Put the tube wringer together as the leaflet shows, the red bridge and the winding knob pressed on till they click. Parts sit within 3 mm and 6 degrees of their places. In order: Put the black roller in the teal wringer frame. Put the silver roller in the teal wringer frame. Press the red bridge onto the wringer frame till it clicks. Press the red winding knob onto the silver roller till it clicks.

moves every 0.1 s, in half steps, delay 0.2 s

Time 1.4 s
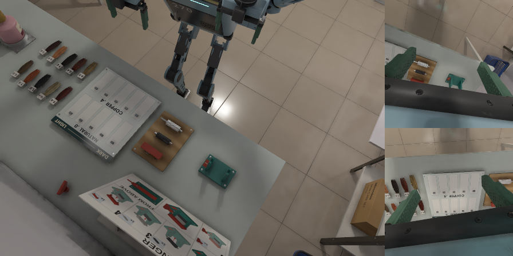C565 R455665422500600500591500458110e400630474 L540653400500600499591499459110e612613424

hold
B501501500
B502504501
B504508501
B506512502
B508516502
B510520503
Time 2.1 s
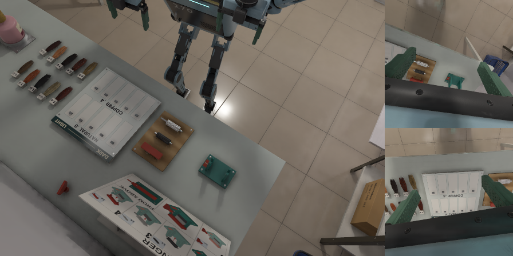C565 R456665420500600500591500458110e403630471 L542652399500600499591499459110e615613421

B512524503
B513527503
B514529504
B515531505
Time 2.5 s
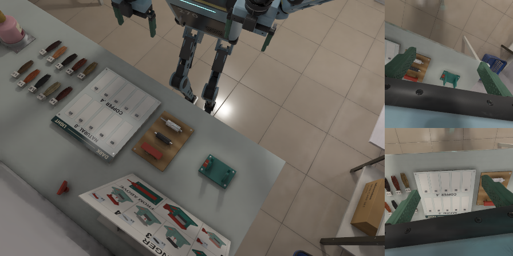C565 R464665411500600500591500459110e410630461 L549653391500600499591499460110e623613413

B517533505
B518535505
B518536505
B518537505
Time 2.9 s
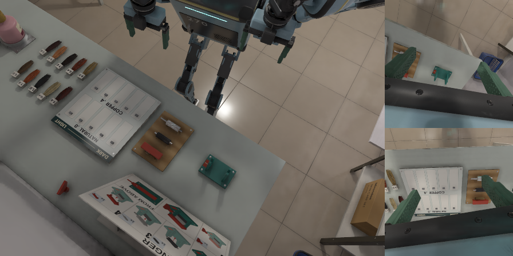C565 R475665398500600500592500460110e421630446 L561653379500600499592499461110e634613402

B519538505
B519538505
B518537505
B517535505
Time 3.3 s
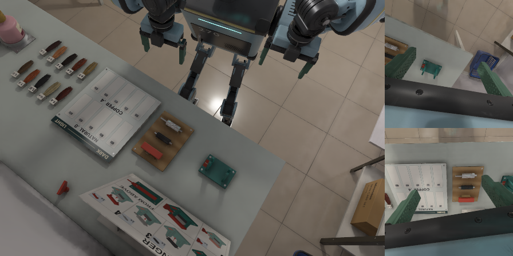C565 R489665383500600500592500462110e434630430 L575653365500600499593499462110e648613389

B517534505
B516532504
B515530504
B514528504
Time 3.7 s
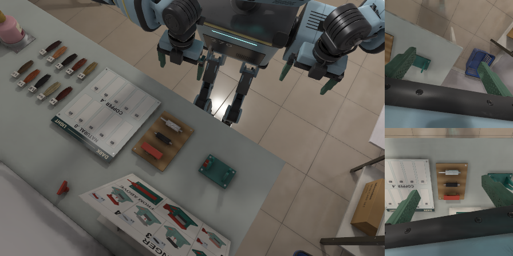C565 R502665368500600500593500463110e446630416 L588653352500600499593499464110e660613378

B512525504
B511521503
B509518502
B507515502
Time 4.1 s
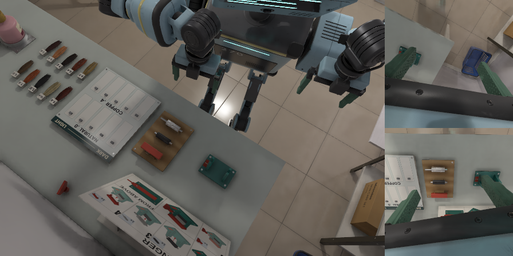C565 R512665358500600500593500464110e455630405 L598653342500600500594500465110e669613370

B505510502
B503506501
hold
hold
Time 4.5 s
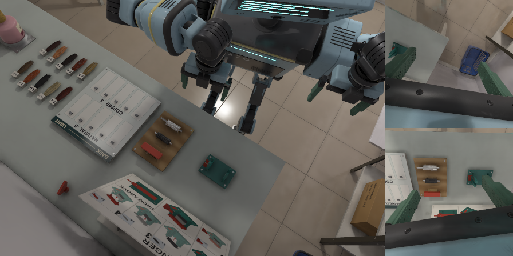C565 R517665353500600500594500465110e459630401 L604653338500600500594500465110e674613366

hold
hold
hold
R490514497500516500460
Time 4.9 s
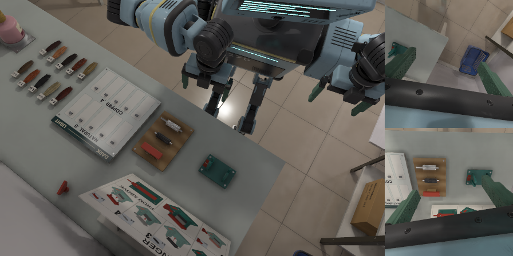C565 R517665353500600500594500465110e459630401 L603653338500600499594499465110e673613366

R477530494500534500460
R467542489500548500460
R461550488500558500460
R459554488500562500465e476514518
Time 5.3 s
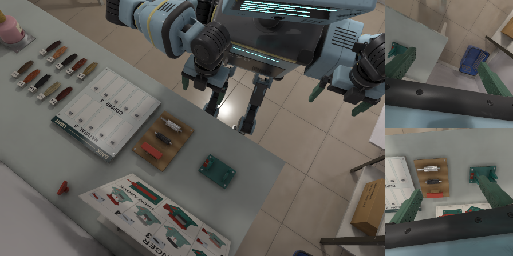C565 R514670352500600500586500449086e456632402 L603653338500600499594499465110e674613366

R459554488500562500500e478514518
R459552488500562500500e479514516
R459554488500562500500e481516514
R459552488500562500500e481518512
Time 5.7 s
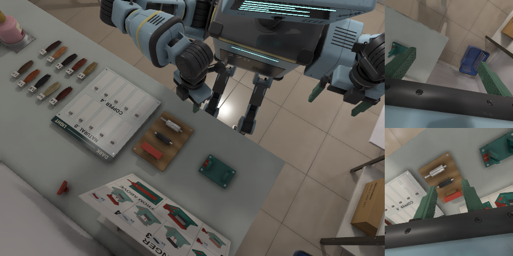C565 R504681349500600500553500415044e451636406 L603653338500600499594499465110e674613366

R459554488500562500500e481520512
R459554488500564500500e485518509
R459556488500564500500e487518507
R461562488498560500500
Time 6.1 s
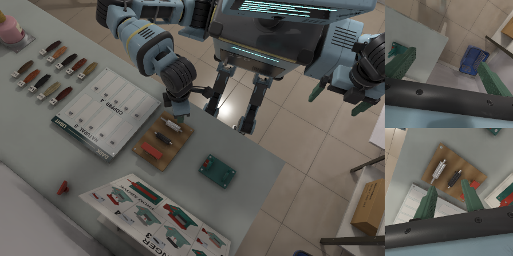C565 R495693346500600501508501400044e447640408 L603653338500600499594499465110e674613366

R463568488498558500500
R467572491500550500500
R475572492500540500500
R483570494500530500500e497522490
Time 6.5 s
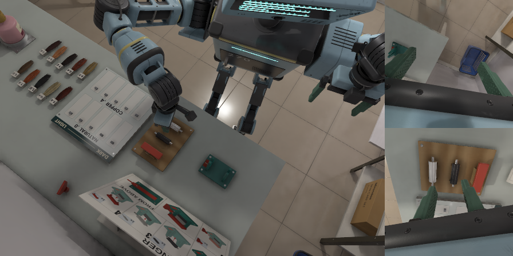C565 R487708343500600500463500407044e444646409 L603653338500600499594499465110e674613366

R490566497500522500500
R494552499500512502500
R498538500500506500500
R500518500
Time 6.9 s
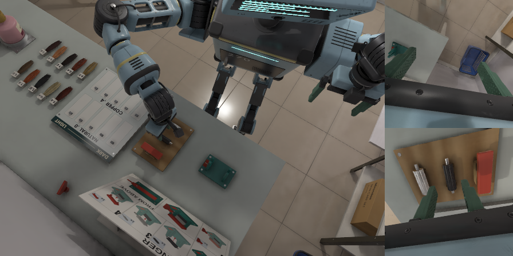C565 R483723343500600501444501417044e443651407 L603653338500600499594499465110e674613366

R500506500
hold
hold
R498514500
R498528500
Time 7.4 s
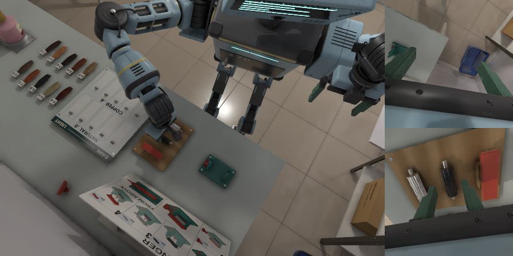C565 R483726342500600500443501418044e443652406 L603653338500600499594499465110e674613366

R498534500
R500532500
R500522500
R500510500
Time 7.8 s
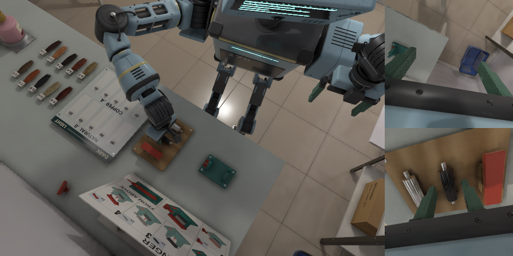C565 R483732343500600501443501418044e443655405 L603653338500600499594499465110e674613366

R500504500
hold
R500500500500500502460
R500500500500500502460
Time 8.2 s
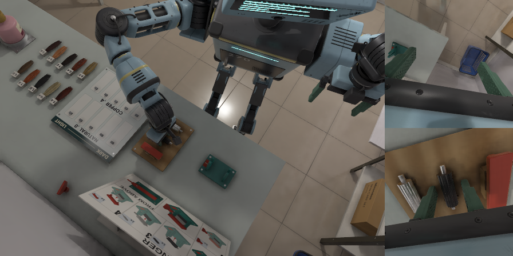C565 R483735342500600500443501418044e442656405 L603653338500600499594499465110e674613366

R500500500500500500462
hold
R500496500
R500472500
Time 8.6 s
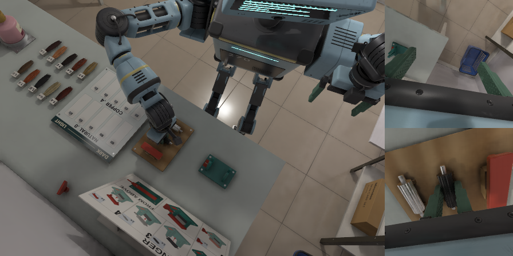C565 R483735343500600500443500418021e443656405 L603653338500600499594499465110e674613366

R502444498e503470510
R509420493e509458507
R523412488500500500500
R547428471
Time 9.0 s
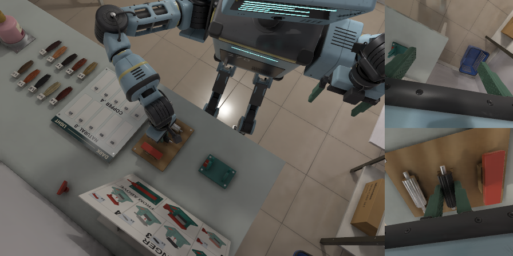C565 R483726342500600500443500418020e443650406 L603653338500600500594499465110e674613366

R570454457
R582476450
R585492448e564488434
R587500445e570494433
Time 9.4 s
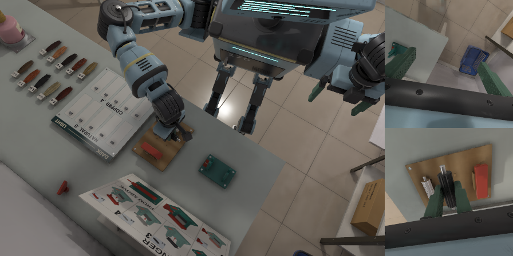C565 R495712335500600500443500418021e453645396 L603653338500600499594499465110e674613366

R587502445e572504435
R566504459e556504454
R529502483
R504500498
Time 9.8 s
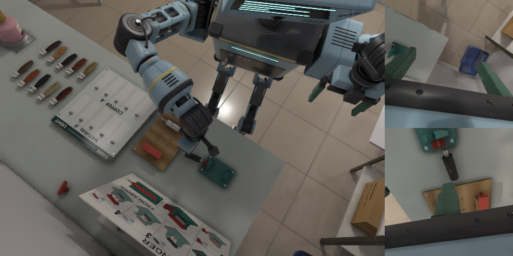C565 R514712324500600501443501418000e468645383 L603653338500600499594499465110e673613366

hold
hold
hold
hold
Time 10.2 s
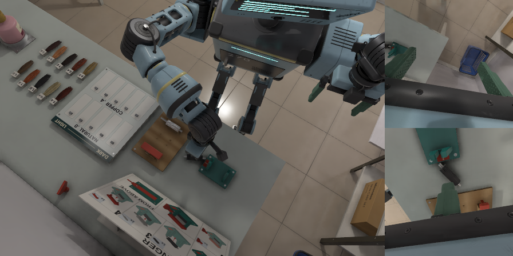C565 R516713323500600500443500418000e468645383 L603653338500600499594499465110e673613366

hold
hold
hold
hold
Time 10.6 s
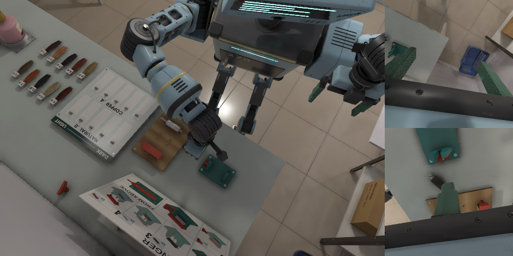C565 R516713323500600500443500418000e468645383 L603653338500600499594499465110e674613366

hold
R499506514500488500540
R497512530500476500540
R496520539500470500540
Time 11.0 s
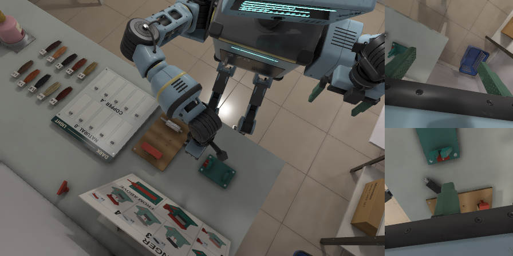C565 R516713323500600500444500417000e467645383 L603653338500600499594499465110e674613366

R496526539500468500529
R495530535500466500500
R495534533500466500500
R497538528500466500500
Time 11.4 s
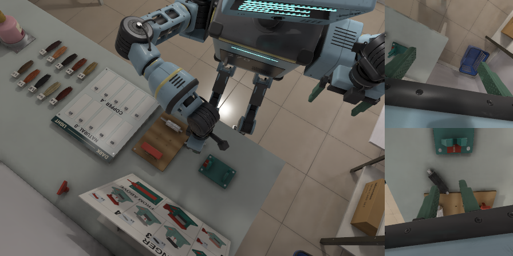C565 R515717331500600500465500406044e461647387 L603653338500600499594499465110e674613366

R496542524500468500500
R498540518500476500500e492516501
R499534510500484500500e498510498
R499520506
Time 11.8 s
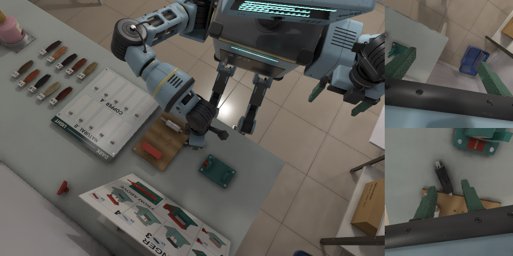C565 R514726337500600500489500401044e458651388 L603653338500600499594499465110e674613366

R500506502
R500498500500500500500
hold
R500502500
R500520500500498500500
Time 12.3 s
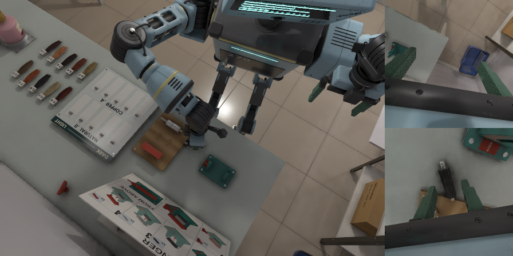C565 R514729338500600500494500400044e458652388 L603653338500600499594499465110e674613366

R498536502
R498530502500498500500
R500518500
R500508500
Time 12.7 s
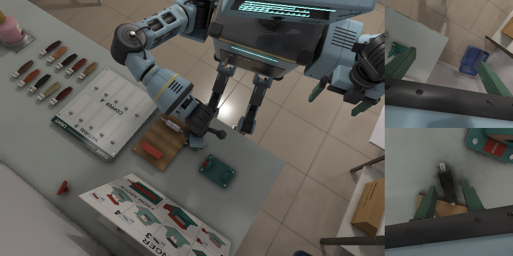C565 R514735338500600500496500400044e458655387 L603653338500600499594499465110e674613366

hold
hold
R500500500500500500460
R500500500500500500460
R500500500500500500460
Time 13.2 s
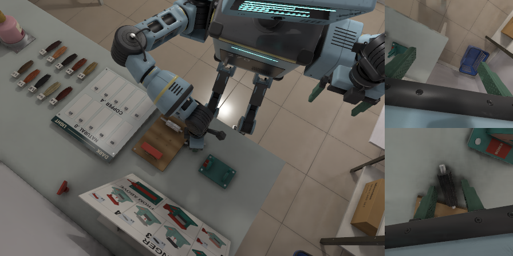C565 R514736338500600500496500400044e458655387 L603653338500600499594499465110e674613366

hold
hold
hold
R500494500
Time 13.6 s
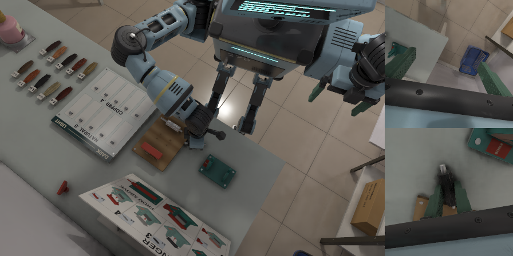C565 R514736338500600500496500400021e458655387 L603653338500600499594499465110e674613366

R500470500
R502442500500502500500
R506418495500508500500
R509408487500514500500e515452507
R518424474502522500500e527460493
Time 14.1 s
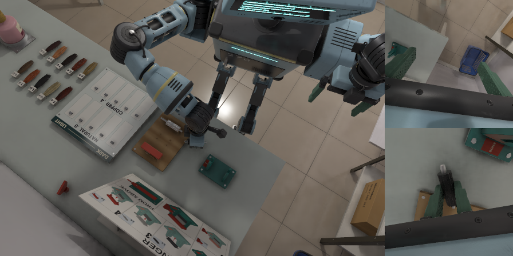C565 R514727338500600500495500400020e458650389 L603653338500600499594499465110e674613366

R529450465502530500500e540474478
R532474459500534500500
R534488455498536500500
R536498454500536500500
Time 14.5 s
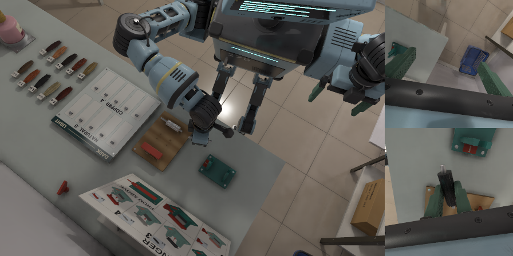C565 R519713332500600500476500403020e465644385 L603653338500600499594499465110e673613366

R537502450500534500500
R542508440498530500500
R546512437498524500500
R539512448500514500500
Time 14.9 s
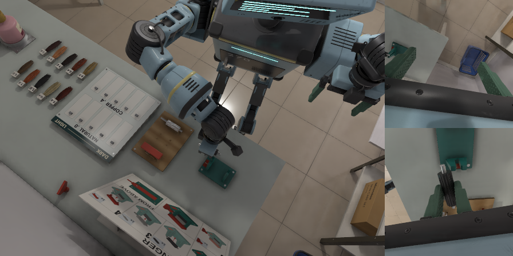C565 R527712321500600501451500413020e477645377 L603653338500600499594499465110e673613366

R527508465
R512504483498500500500
hold
hold
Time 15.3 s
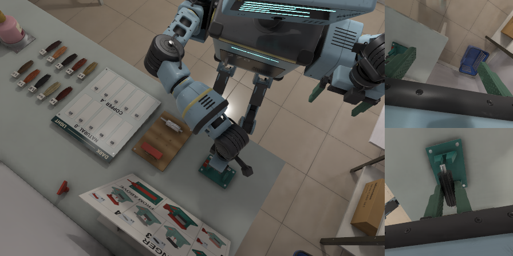C565 R535714311500600501443501418020e487649372 L603653338500600499594499465110e673613366

hold
R500512502
R500524502
R498536502
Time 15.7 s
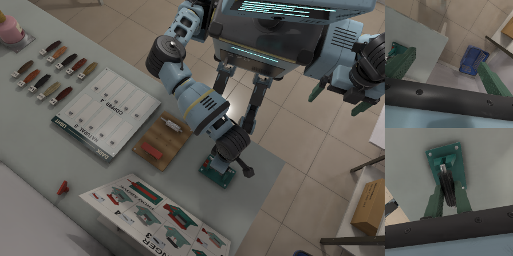C565 R535715311500600500443500418020e486649372 L603653338500600499594499465110e674613366

R498544502
R500550500e505518491
R500552500
R500536500
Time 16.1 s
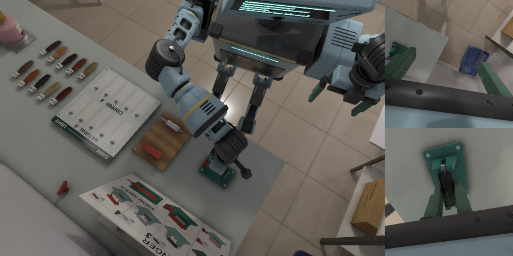C565 R534724312500600500443500418020e486653371 L603653338500600499594499465110e674613366

R498518500
R500504500
hold
R500500500
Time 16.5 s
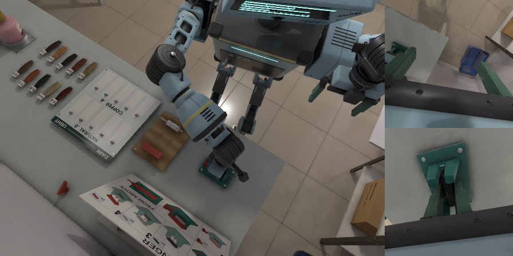C565 R534730312500600500443500418020e486656370 L603653338500600499594499465110e674613366

hold
R500500500500500502524
hold
R500500500500500500500
hold
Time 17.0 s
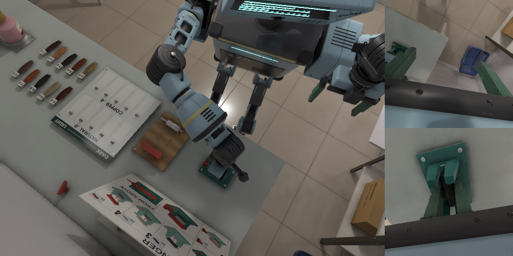C565 R534730312499600500443500418020e487656370 L603653338500600499594499465110e674613366

hold
hold
hold
hold
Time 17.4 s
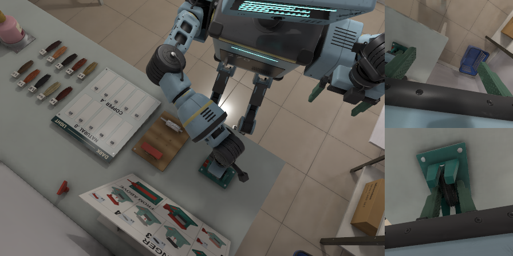C565 R534730312499600500443500418043e486656370 L603653338500600499594499465110e674613366

R500496500
R500474500
R500448500
R493428509
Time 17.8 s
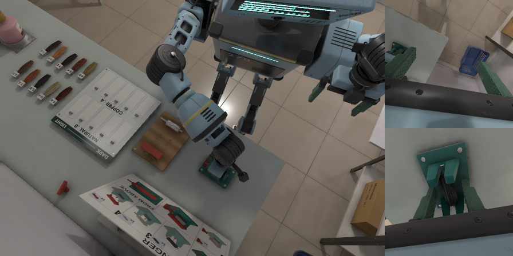C565 R534728312499600500443500418044e486654370 L603653338500600499594499465110e674613366

R482424522
R460450544
R440486562
R432504571e421480552
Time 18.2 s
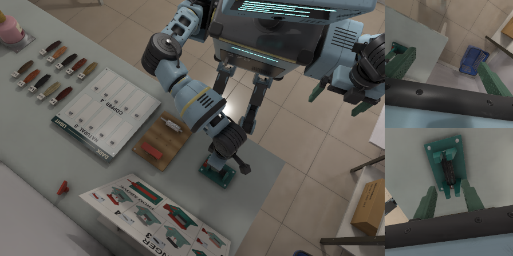C565 R530714317499600500443499418044e480646376 L604653338500600499594500465110e674613366

R432508571e425484555
R432508571e425492559
R433506573e428496563
R433506573e432496569
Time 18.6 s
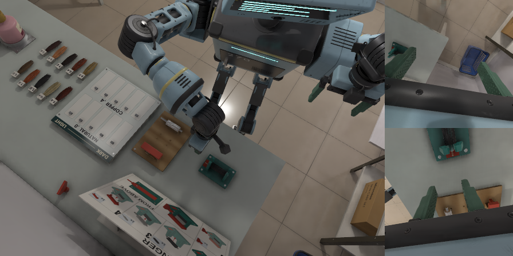C565 R514715332499600499443499418044e462643388 L603653338500600500594500465110e674613366

R434508571e436502570
R436514568502500498500e441508572
R442520562
R454536549
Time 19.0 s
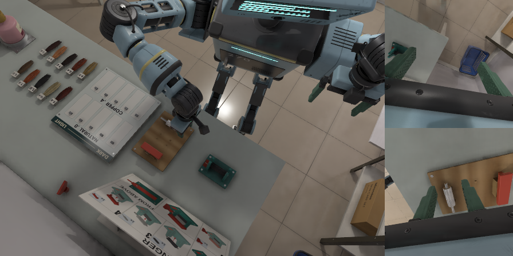C565 R500717348500600500443500418044e448643404 L603653338500600499594500465110e674613366

R469550531
R483548516
R495536507
R500518502
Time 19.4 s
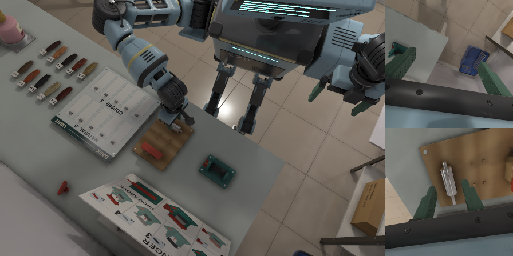C565 R492726355500600500443500418044e441649411 L603653338500600499594499465110e674613366

hold
hold
hold
R498518500
R498536500
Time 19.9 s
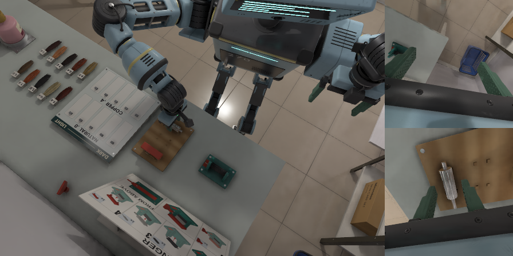C565 R492728356500600500443500418044e441650410 L603653338500600499594499465110e674613366

R498532500
R500518500
hold
hold
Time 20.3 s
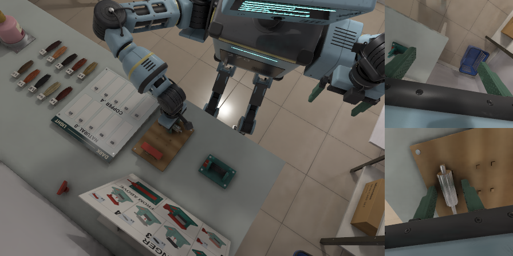C565 R492734356500600500443500418044e441653409 L603653338500600499594499465110e674613366

R500500500500500500460
R500500500500500500460
R500500500500500500460
R500500500500500500472
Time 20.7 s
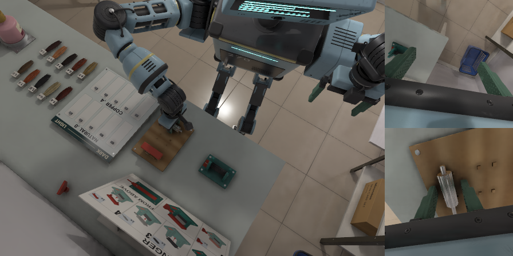C565 R492734356500600500443500418028e441653409 L603653338500600499594499465110e674613366

hold
hold
R498496500
R500472500e501482508
R502444500e505468512
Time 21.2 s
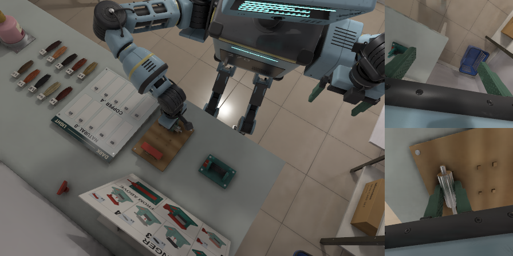C565 R492734356500600500443500418021e441653409 L603653338500600499594499465110e674613366

R509420491e511460507
R520412480
R540426458
R557454440
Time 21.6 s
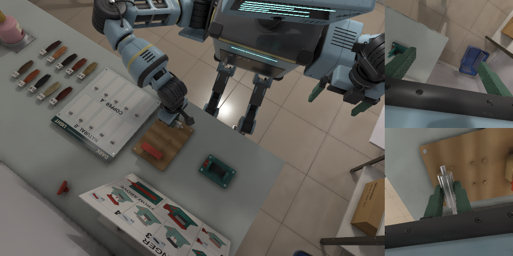C565 R494718354500600500443500418021e443645410 L603652338500600499594499465110e674613366

R568478429
R571494425e567488425
R571500425
R571500425
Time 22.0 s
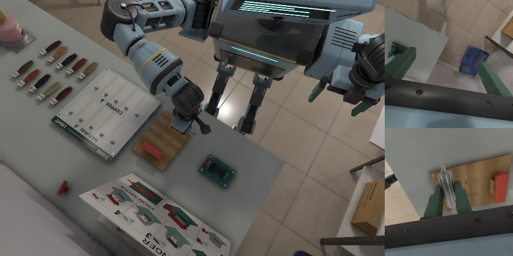C565 R508712339500600501443501418021e456641395 L603653338501600499594499465110e673613366

R569502425498500500500
R567504427
R566508431
R558512438
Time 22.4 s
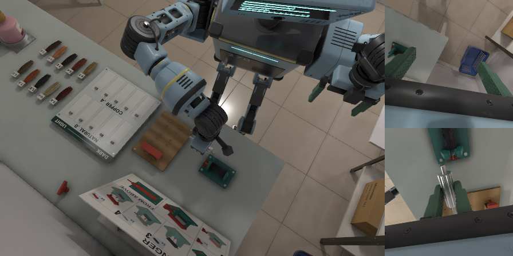C565 R524713323500600501443501418021e473644380 L603653338501600499594499465110e673613366

R544510452
R527508467
R511504485
R502502496
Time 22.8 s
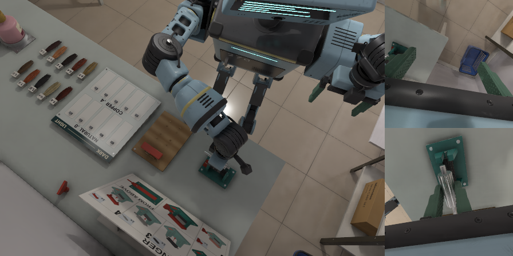C565 R534715312500600501443500418021e486649372 L603653338500600499594499465110e673613366

R500500500
hold
R500502500
R500512498
R500526498500500502500
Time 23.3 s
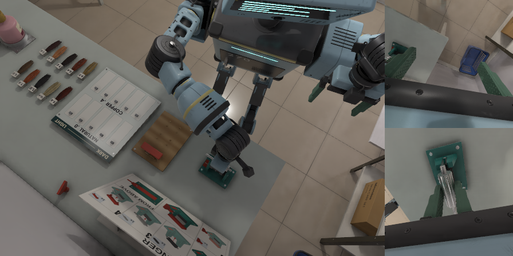C565 R535715312500600500443500418021e486649372 L603653338500600499594499465110e674613366

R500538500e507510493
R500542500
R500532500
R498520500
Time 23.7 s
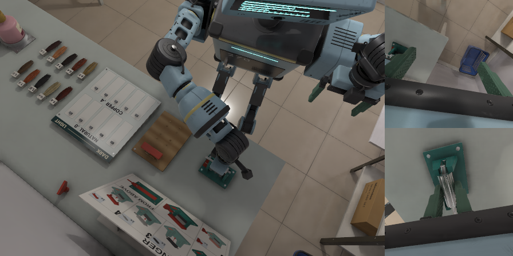C565 R535723312499600500443500418021e487652371 L603653338500600499594499465110e674613366

hold
R500502500
hold
hold
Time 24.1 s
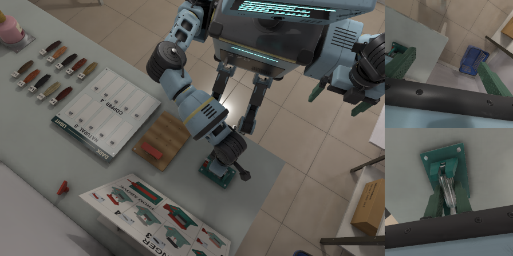C565 R535725312499600500443500418021e487653371 L603653338500600499594499465110e674613366

R500500500500500500523
hold
hold
hold
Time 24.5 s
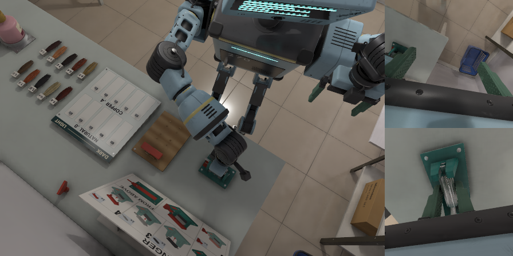C565 R535725312499600500443500418039e487653371 L603653338500600499594499465110e674613366

R500494500
R498470500
R492444503
R463444512
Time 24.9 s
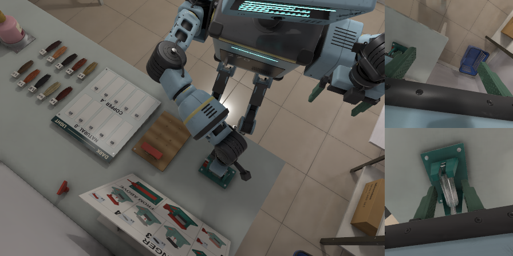C565 R535723312499600500443500418044e487652371 L603653338500600499594499465110e674613366

R430458521
R406478525
R398494528
R398502530e428494547
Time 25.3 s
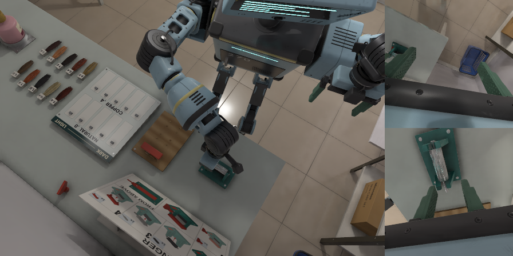C565 R521713315499600500443499418044e476646378 L603653338500600499594500465110e674613366

R398502528e433496551
R396502528e437502550
R396504530e439504554
R398504530502500498500
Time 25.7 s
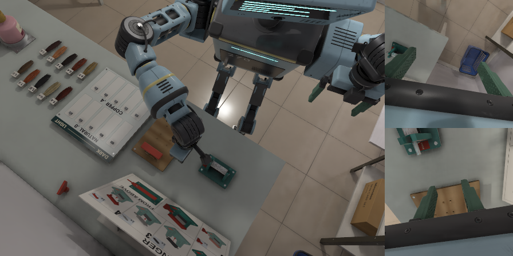C565 R498714321499600500443499418044e460646388 L603653338500600499594500465110e674613366

R402508527
R422530522500500500500
R445548513
R469550507
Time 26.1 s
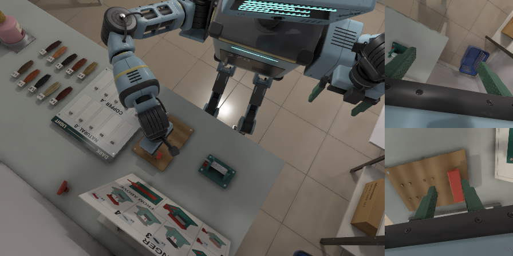C565 R477717327500600500443500418044e449650399 L603653338500600499594499465110e674613366

R488538503
R498522500
R500506500
hold
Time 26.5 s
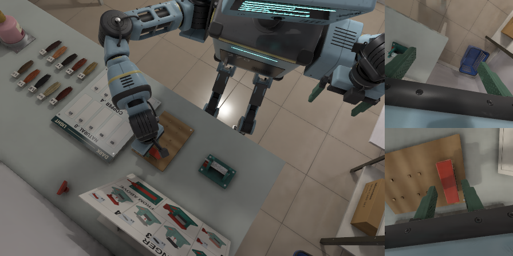C565 R473725328500600500443500418044e447654400 L603653338500600499594499465110e674613366

hold
R500512500
R500524502
R500522502
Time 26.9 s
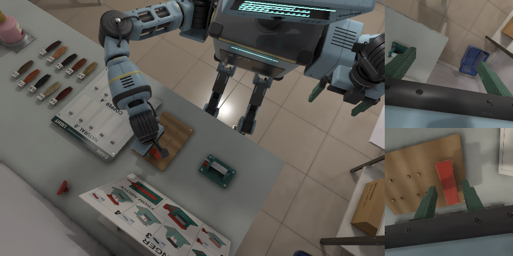C565 R473726328500600500443500418044e447654400 L603653338500600499594499465110e674613366

R498512500
hold
hold
R500500500500500500460
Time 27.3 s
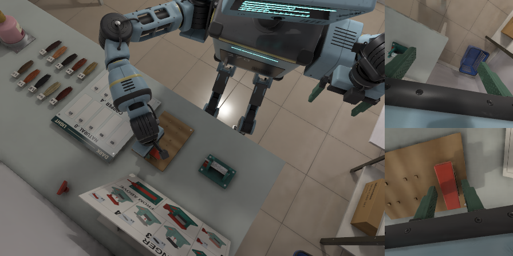C565 R473729328500600500443500418044e446656399 L603653338500600499594499465110e674613366

R500500500500500500460
R500500500500500500463
hold
R500496500e504488500
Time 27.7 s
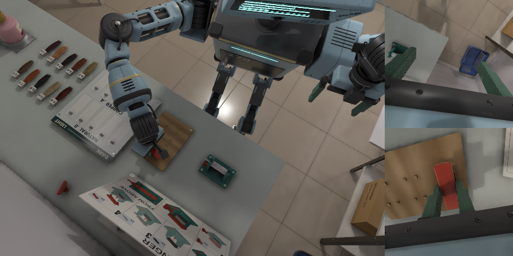C565 R473729328500600500443500418025e446656399 L603653338500600499594499465110e674613366

R500470500e504480502
R504438500e503474508
R510414499e507464507
R522408494e516458500
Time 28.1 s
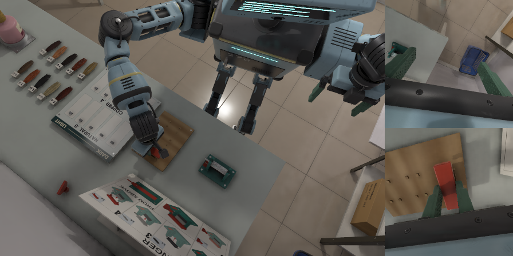C565 R473723328500600500443500418025e447652400 L603653338500600499594499465110e674613366

R553428485
R584460476
R600482470
R604496470
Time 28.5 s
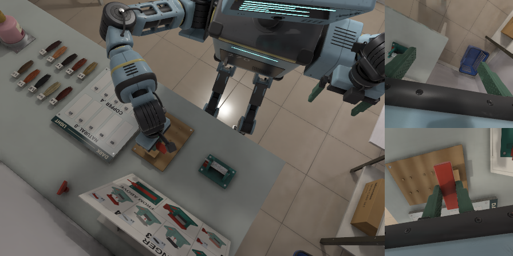C565 R484707325500600500443500418025e453645396 L603653338500600499594499465110e673613366

R604500472e561490448
R604502472e567490449
R604500470
R602504470
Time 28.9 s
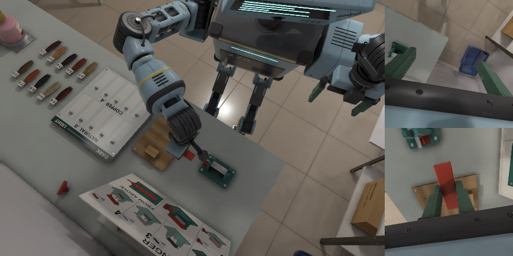C565 R507707319500600500443500418025e467643385 L603653338500600499594499465110e673613366

R596506473
R586510476
R567510482
R543510488
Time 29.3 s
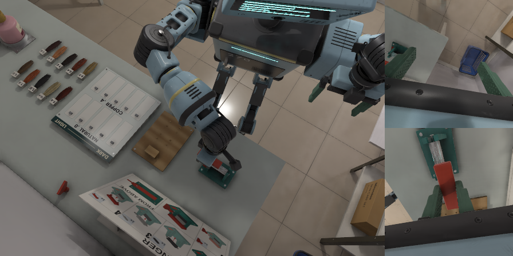C565 R529708313500600500443500418025e482645375 L603653338500600499594499465110e673613366

R522504494
hold
hold
hold
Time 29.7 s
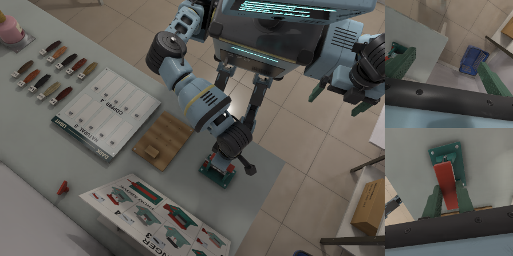C565 R535709312500600500443500418025e487646373 L603653338500600499594499465110e673613366

R498512500
R496524500500502502500
R496532500
R500534500
R500532498
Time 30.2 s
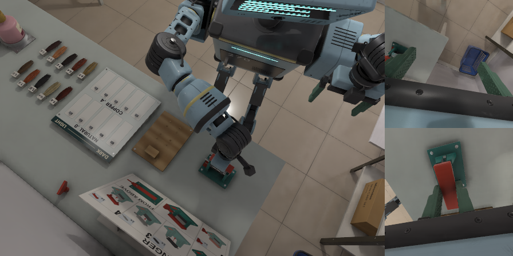C565 R534713312499600500442500418025e487648372 L603653338500600499594499465110e674613366

R500526498
R498528500e504506496
R498536500
hold
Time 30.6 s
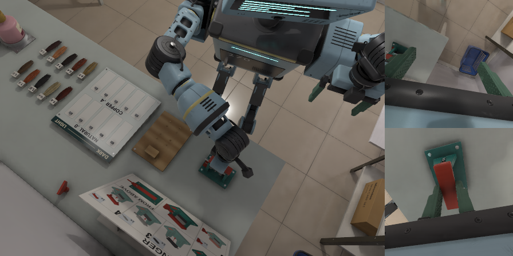C565 R534717312500600500443500418025e487649372 L603652338500600499594499465110e674613366

hold
R498524498
R498512498
R498502500
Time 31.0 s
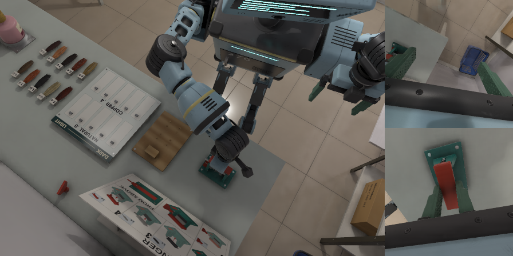C565 R534717312500600499443499418025e487649372 L603653338500600499594499465110e674613366

R498494500
hold
hold
R500494498500500500519
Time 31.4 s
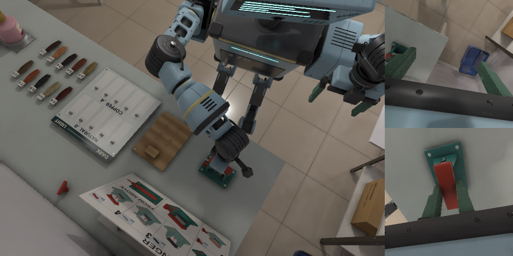C565 R534717312500600500443500418025e486648372 L603653338500600500594499465110e674613366

hold
hold
hold
R498496502
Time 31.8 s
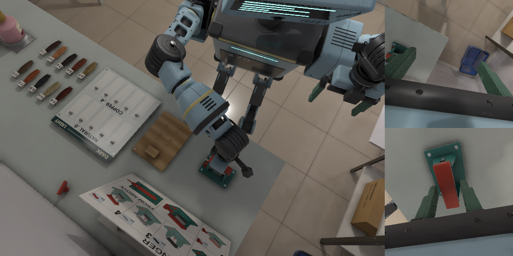C565 R534716312500600499443499418044e486648372 L603653338500600499594499465110e674613366

R492474501500502500500
R482452500498504500500
R447462497490514501500
R413484496484522500500
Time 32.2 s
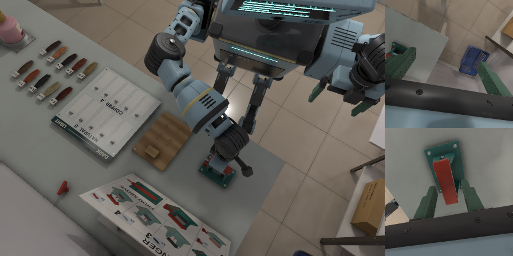C565 R532711311500600499441499419044e485645374 L603653338500600499594499465110e674613366

R397496496482526498500
R395500494482528498500e430488547
R397502494482528500500
R395502494482528500500
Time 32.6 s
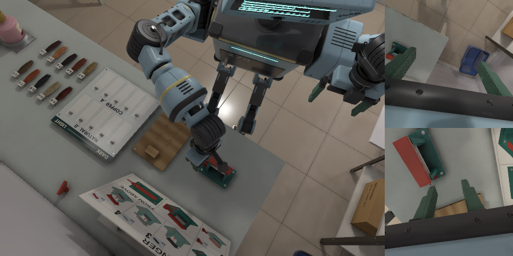C565 R511708310499599485427490432044e470642383 L603653338500600499594499465110e673613366

R395502494482526500500
R393502494482526500500
R395502494482528500500e454502547
R395502494480528500500e458504544
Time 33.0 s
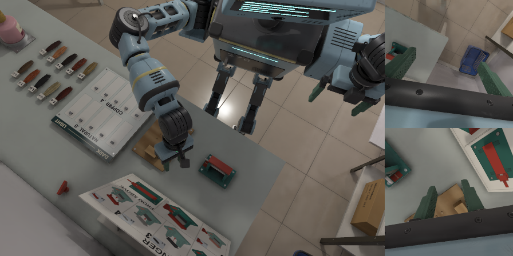C565 R488709308495596472415482451044e457643393 L603653338500600499594499465110e674613366

R395500492480526498500e460510542
R393502492480526498500
R393504490480528498500
R394504486480528496500
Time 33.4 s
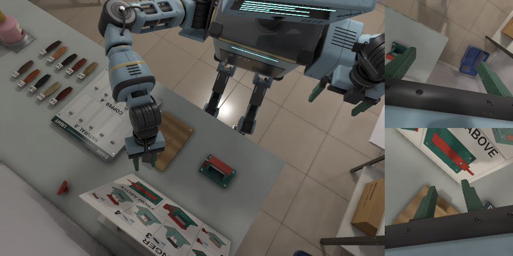C565 R464709307490591459407477473044e448645403 L603653338500600499594500465110e674613366

R396502484480526496500
R396504482480524496500
R396504480479524494500e487520511
R397506476477524492500
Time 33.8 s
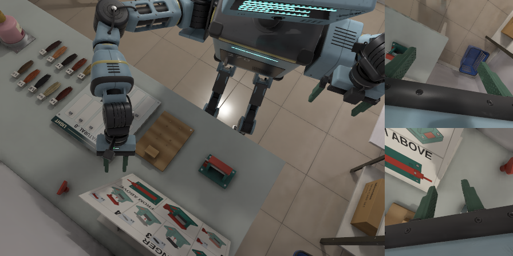C565 R441710303483584449403478496044e442651408 L603653338500600499594499465110e674613366

R399506472475524492500
R399508470477524492500
R398508468475522490500
R404512467475522490500
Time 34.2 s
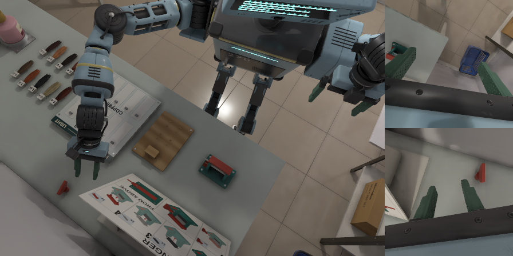C565 R418711297478576438402486517044e441658407 L603653338500600499594499465110e674613366

R419526472477520490500
R439538476481516492500
R462542486485512495500
R487536493492506499500
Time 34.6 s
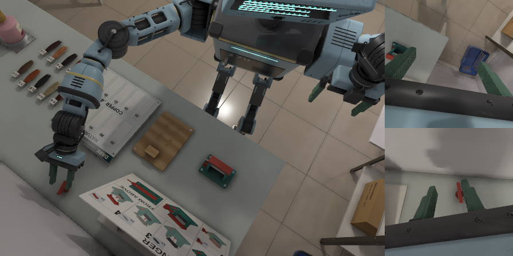C565 R400717291474567430406498533044e443669401 L603653338500600499594499465110e674613366

R500520498496502498500
hold
hold
hold
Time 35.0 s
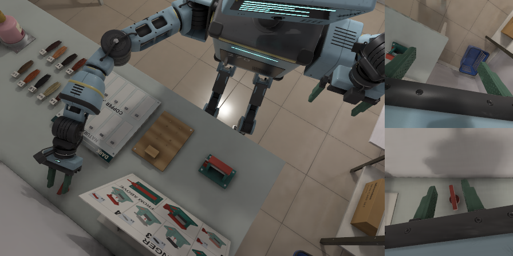C565 R398721290473564428406500535044e443673400 L603653338500600499594499465110e674613366

R500516500
R498530502500498500500
R498538502
R498534502500498502500
R500524502
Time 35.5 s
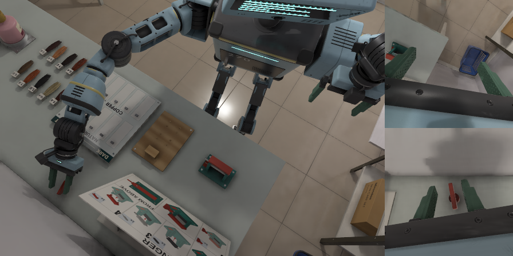C565 R398726291474564428406500535044e444676400 L603653338500600499594499465110e674613366

R500510500500498500460
R500504500500500500460
R500502500500500500466
hold
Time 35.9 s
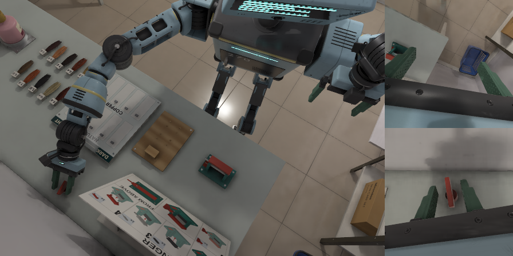C565 R398730291474564428406500533027e444678399 L603653338500600499594499465110e674613366

hold
hold
R500494500500502498500
R504470504499504490500
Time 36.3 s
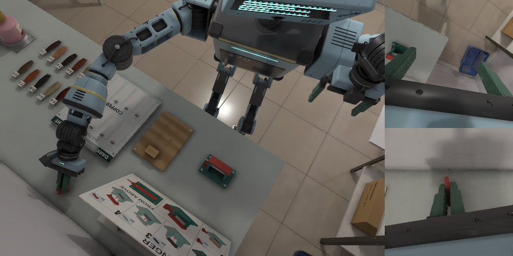C565 R398730291474564428406500533007e444678399 L603653338500600499594499465110e674613366

R517448508500508478500
R545456526501516466500
R572476541502520456500e469444555
R589490552503524451500
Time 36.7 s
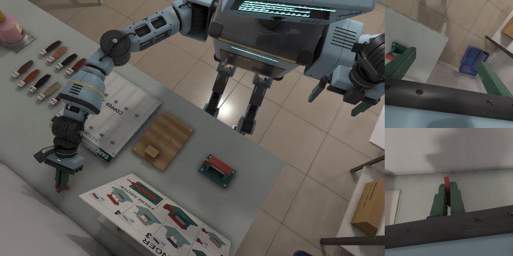C565 R403722293479568429410514540007e441671404 L603653338500600499594499465110e674613366

R600498555505524449500
R604500554507526449500
R605502550509528449500
R607502544511528451500
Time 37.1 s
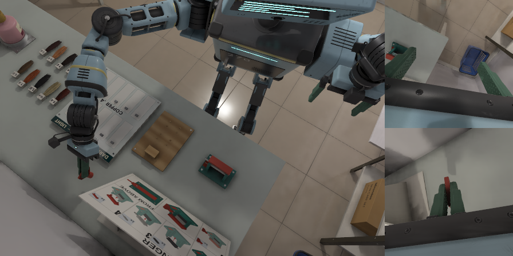C565 R423721305493575434430543557007e436661417 L603653338500600499594499465110e673613366

R608502540514528452500
R610504538518530454500e501480510
R612504535520530454500e502484504
R612502531520530454500e500500500
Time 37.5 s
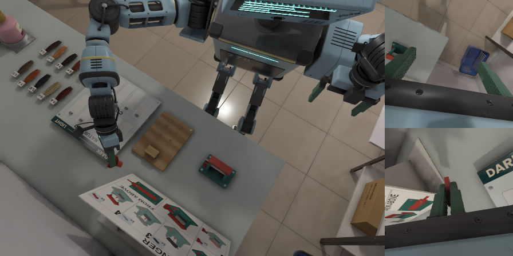C565 R447721315507581442463556574007e435657422 L603653338500600499594499465110e673613366

R611502529520530456500
R611502528522530456500
R613502527522530456500
R613502525522530458500
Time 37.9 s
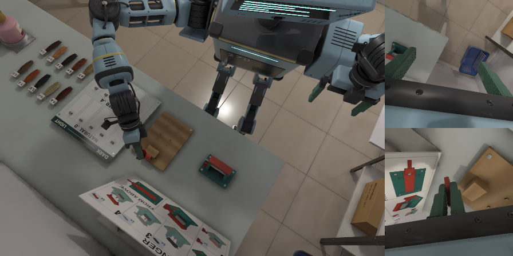C565 R471721321522585452501549587007e435656420 L603653338500600499594499465110e674613366

R613500523524532458500e512486477
R613498523524532458500
R611498524522530458500
R603500524520526462500
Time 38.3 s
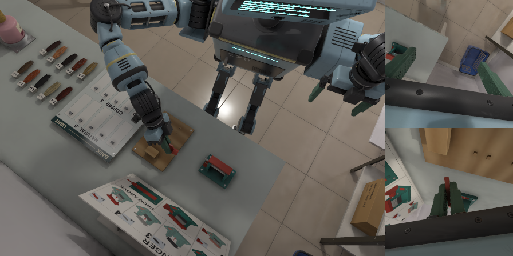C565 R496721327538583459536527589007e438654415 L603653338500600499594499465110e674613366

R590500521519524466500
R570498517516518476500
R548498514511510485500
R527500509
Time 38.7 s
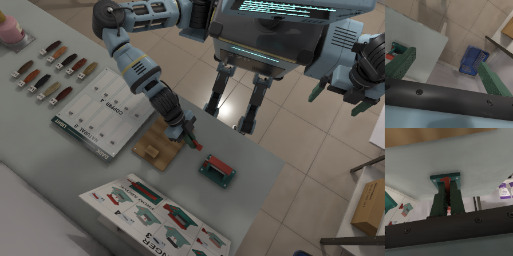C565 R516721332551578463555504583007e441653409 L603653338500600499594499465110e674613366

R508500503502502498500
hold
hold
R493508489
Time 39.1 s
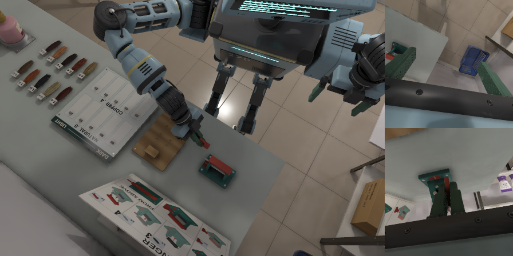C565 R519721333553577463557500582007e441653408 L603653338500600499594499465110e674613366

R486516477
R481520472
R481518470
R487514473
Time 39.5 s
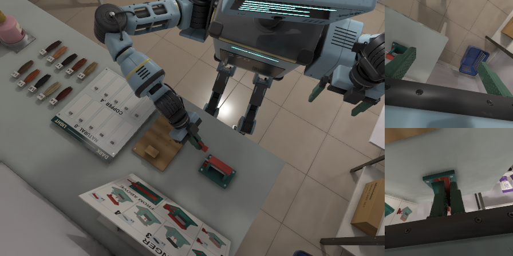C565 R517724329553577464557500582007e442656407 L603653338500600499594499465110e674613366

R492508483
R495504492
hold
R500500500
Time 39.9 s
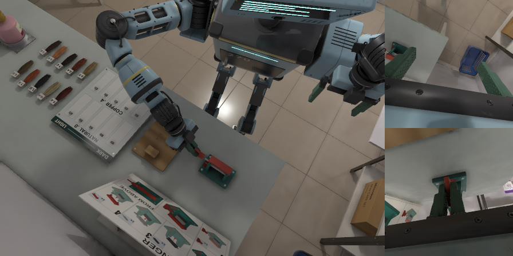C565 R515726325553577464557500582007e442659405 L603653338500600499594499465110e674613366

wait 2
R502498498
R506498497
R508498497
R508500495
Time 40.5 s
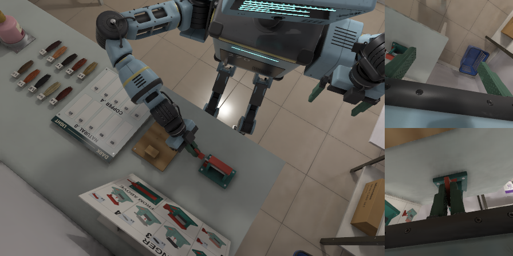C565 R515726325553577463557500582007e442658404 L603653338500600499594499465110e674613366

R509500493
R511500493
hold
R502500498
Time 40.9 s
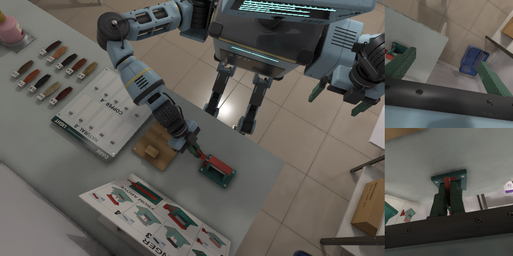C565 R518726324553577464557500582007e444658402 L603653338500600499594499465110e674613366

hold
hold
R506502495
R511504491
R515504489e514492483
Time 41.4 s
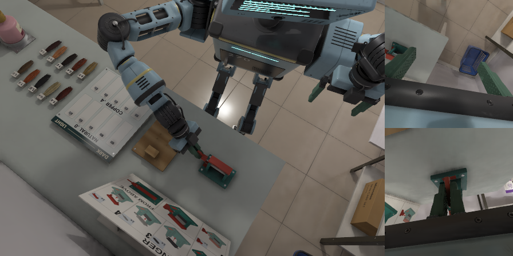C565 R518726323553577463557500582007e444658402 L603653338500600499594499465110e674613366

R517506488
R521506486
R525508484
R525508484
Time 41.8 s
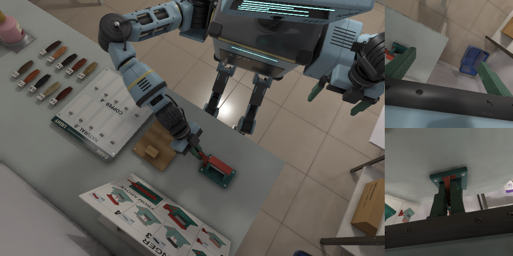C565 R519726322553577463557500582007e446657400 L603652338501600499594499465110e673613366

hold
R515506490
R506502497
R498500502
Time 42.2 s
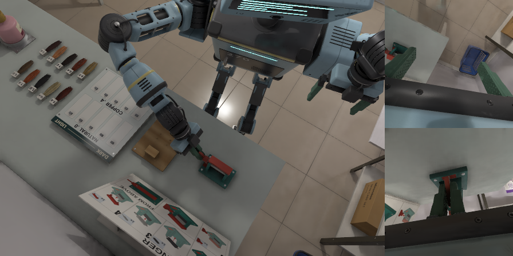C565 R519726322553577463557500582007e446657400 L603652338501600499594499465110e673613366

R495498507
R495498507
hold
hold
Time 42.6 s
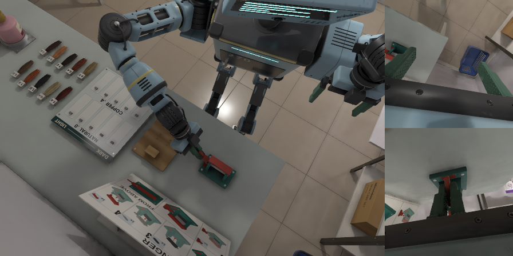C565 R519726323553577464557500582007e445657401 L604653338500600499594499466110e674613366

hold
R500500498
R502500496500500498537
R504498498
R502500500500500500500
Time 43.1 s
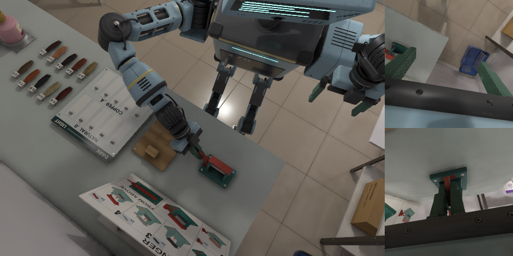C565 R519726322553577463557500582015e445657401 L603653338500600499594499465110e673613366

hold
hold
R500500500
R498496500
R489482509
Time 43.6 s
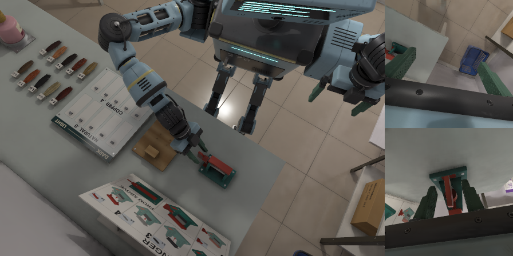C565 R519726322553577463557500582044e445657401 L603653338500600499594499465110e673613366

R476464518
R470446521
R470434523500500500540
R474428519500500500540
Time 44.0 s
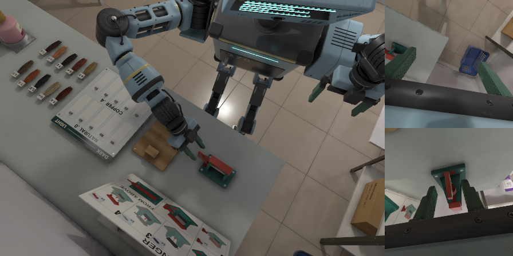C565 R515718325553577463557500582044e442655407 L603653338500600499594499465110e673613366

R479428514500500500540
R487444511500500500540
R493464507500498500533
R496484502
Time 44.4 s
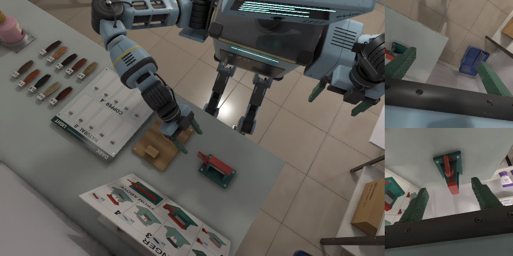C565 R510703329553577463558500582091e439650414 L603653338500600499594499465110e674613366

R498494500
hold
hold
hold
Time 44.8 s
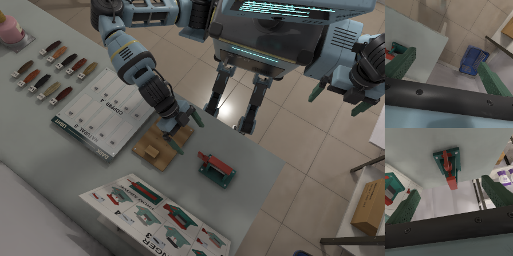C565 R509701329553577463557500582110e439650415 L603653338500600499594499465110e673613366

hold
hold
hold
hold
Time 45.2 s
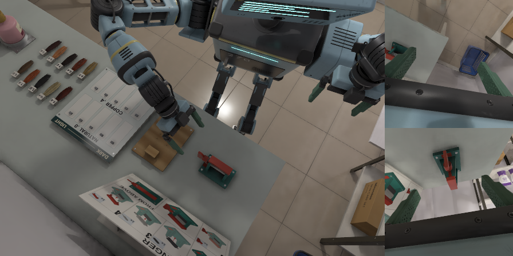C565 R509701329553577463557500582110e439650415 L603653338500600499594499465110e673613366

hold
hold
hold
hold
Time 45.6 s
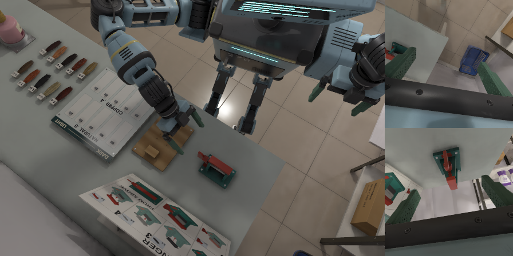C565 R509701329553577463557500582110e439650415 L603653338500600499594499465110e673613366

done
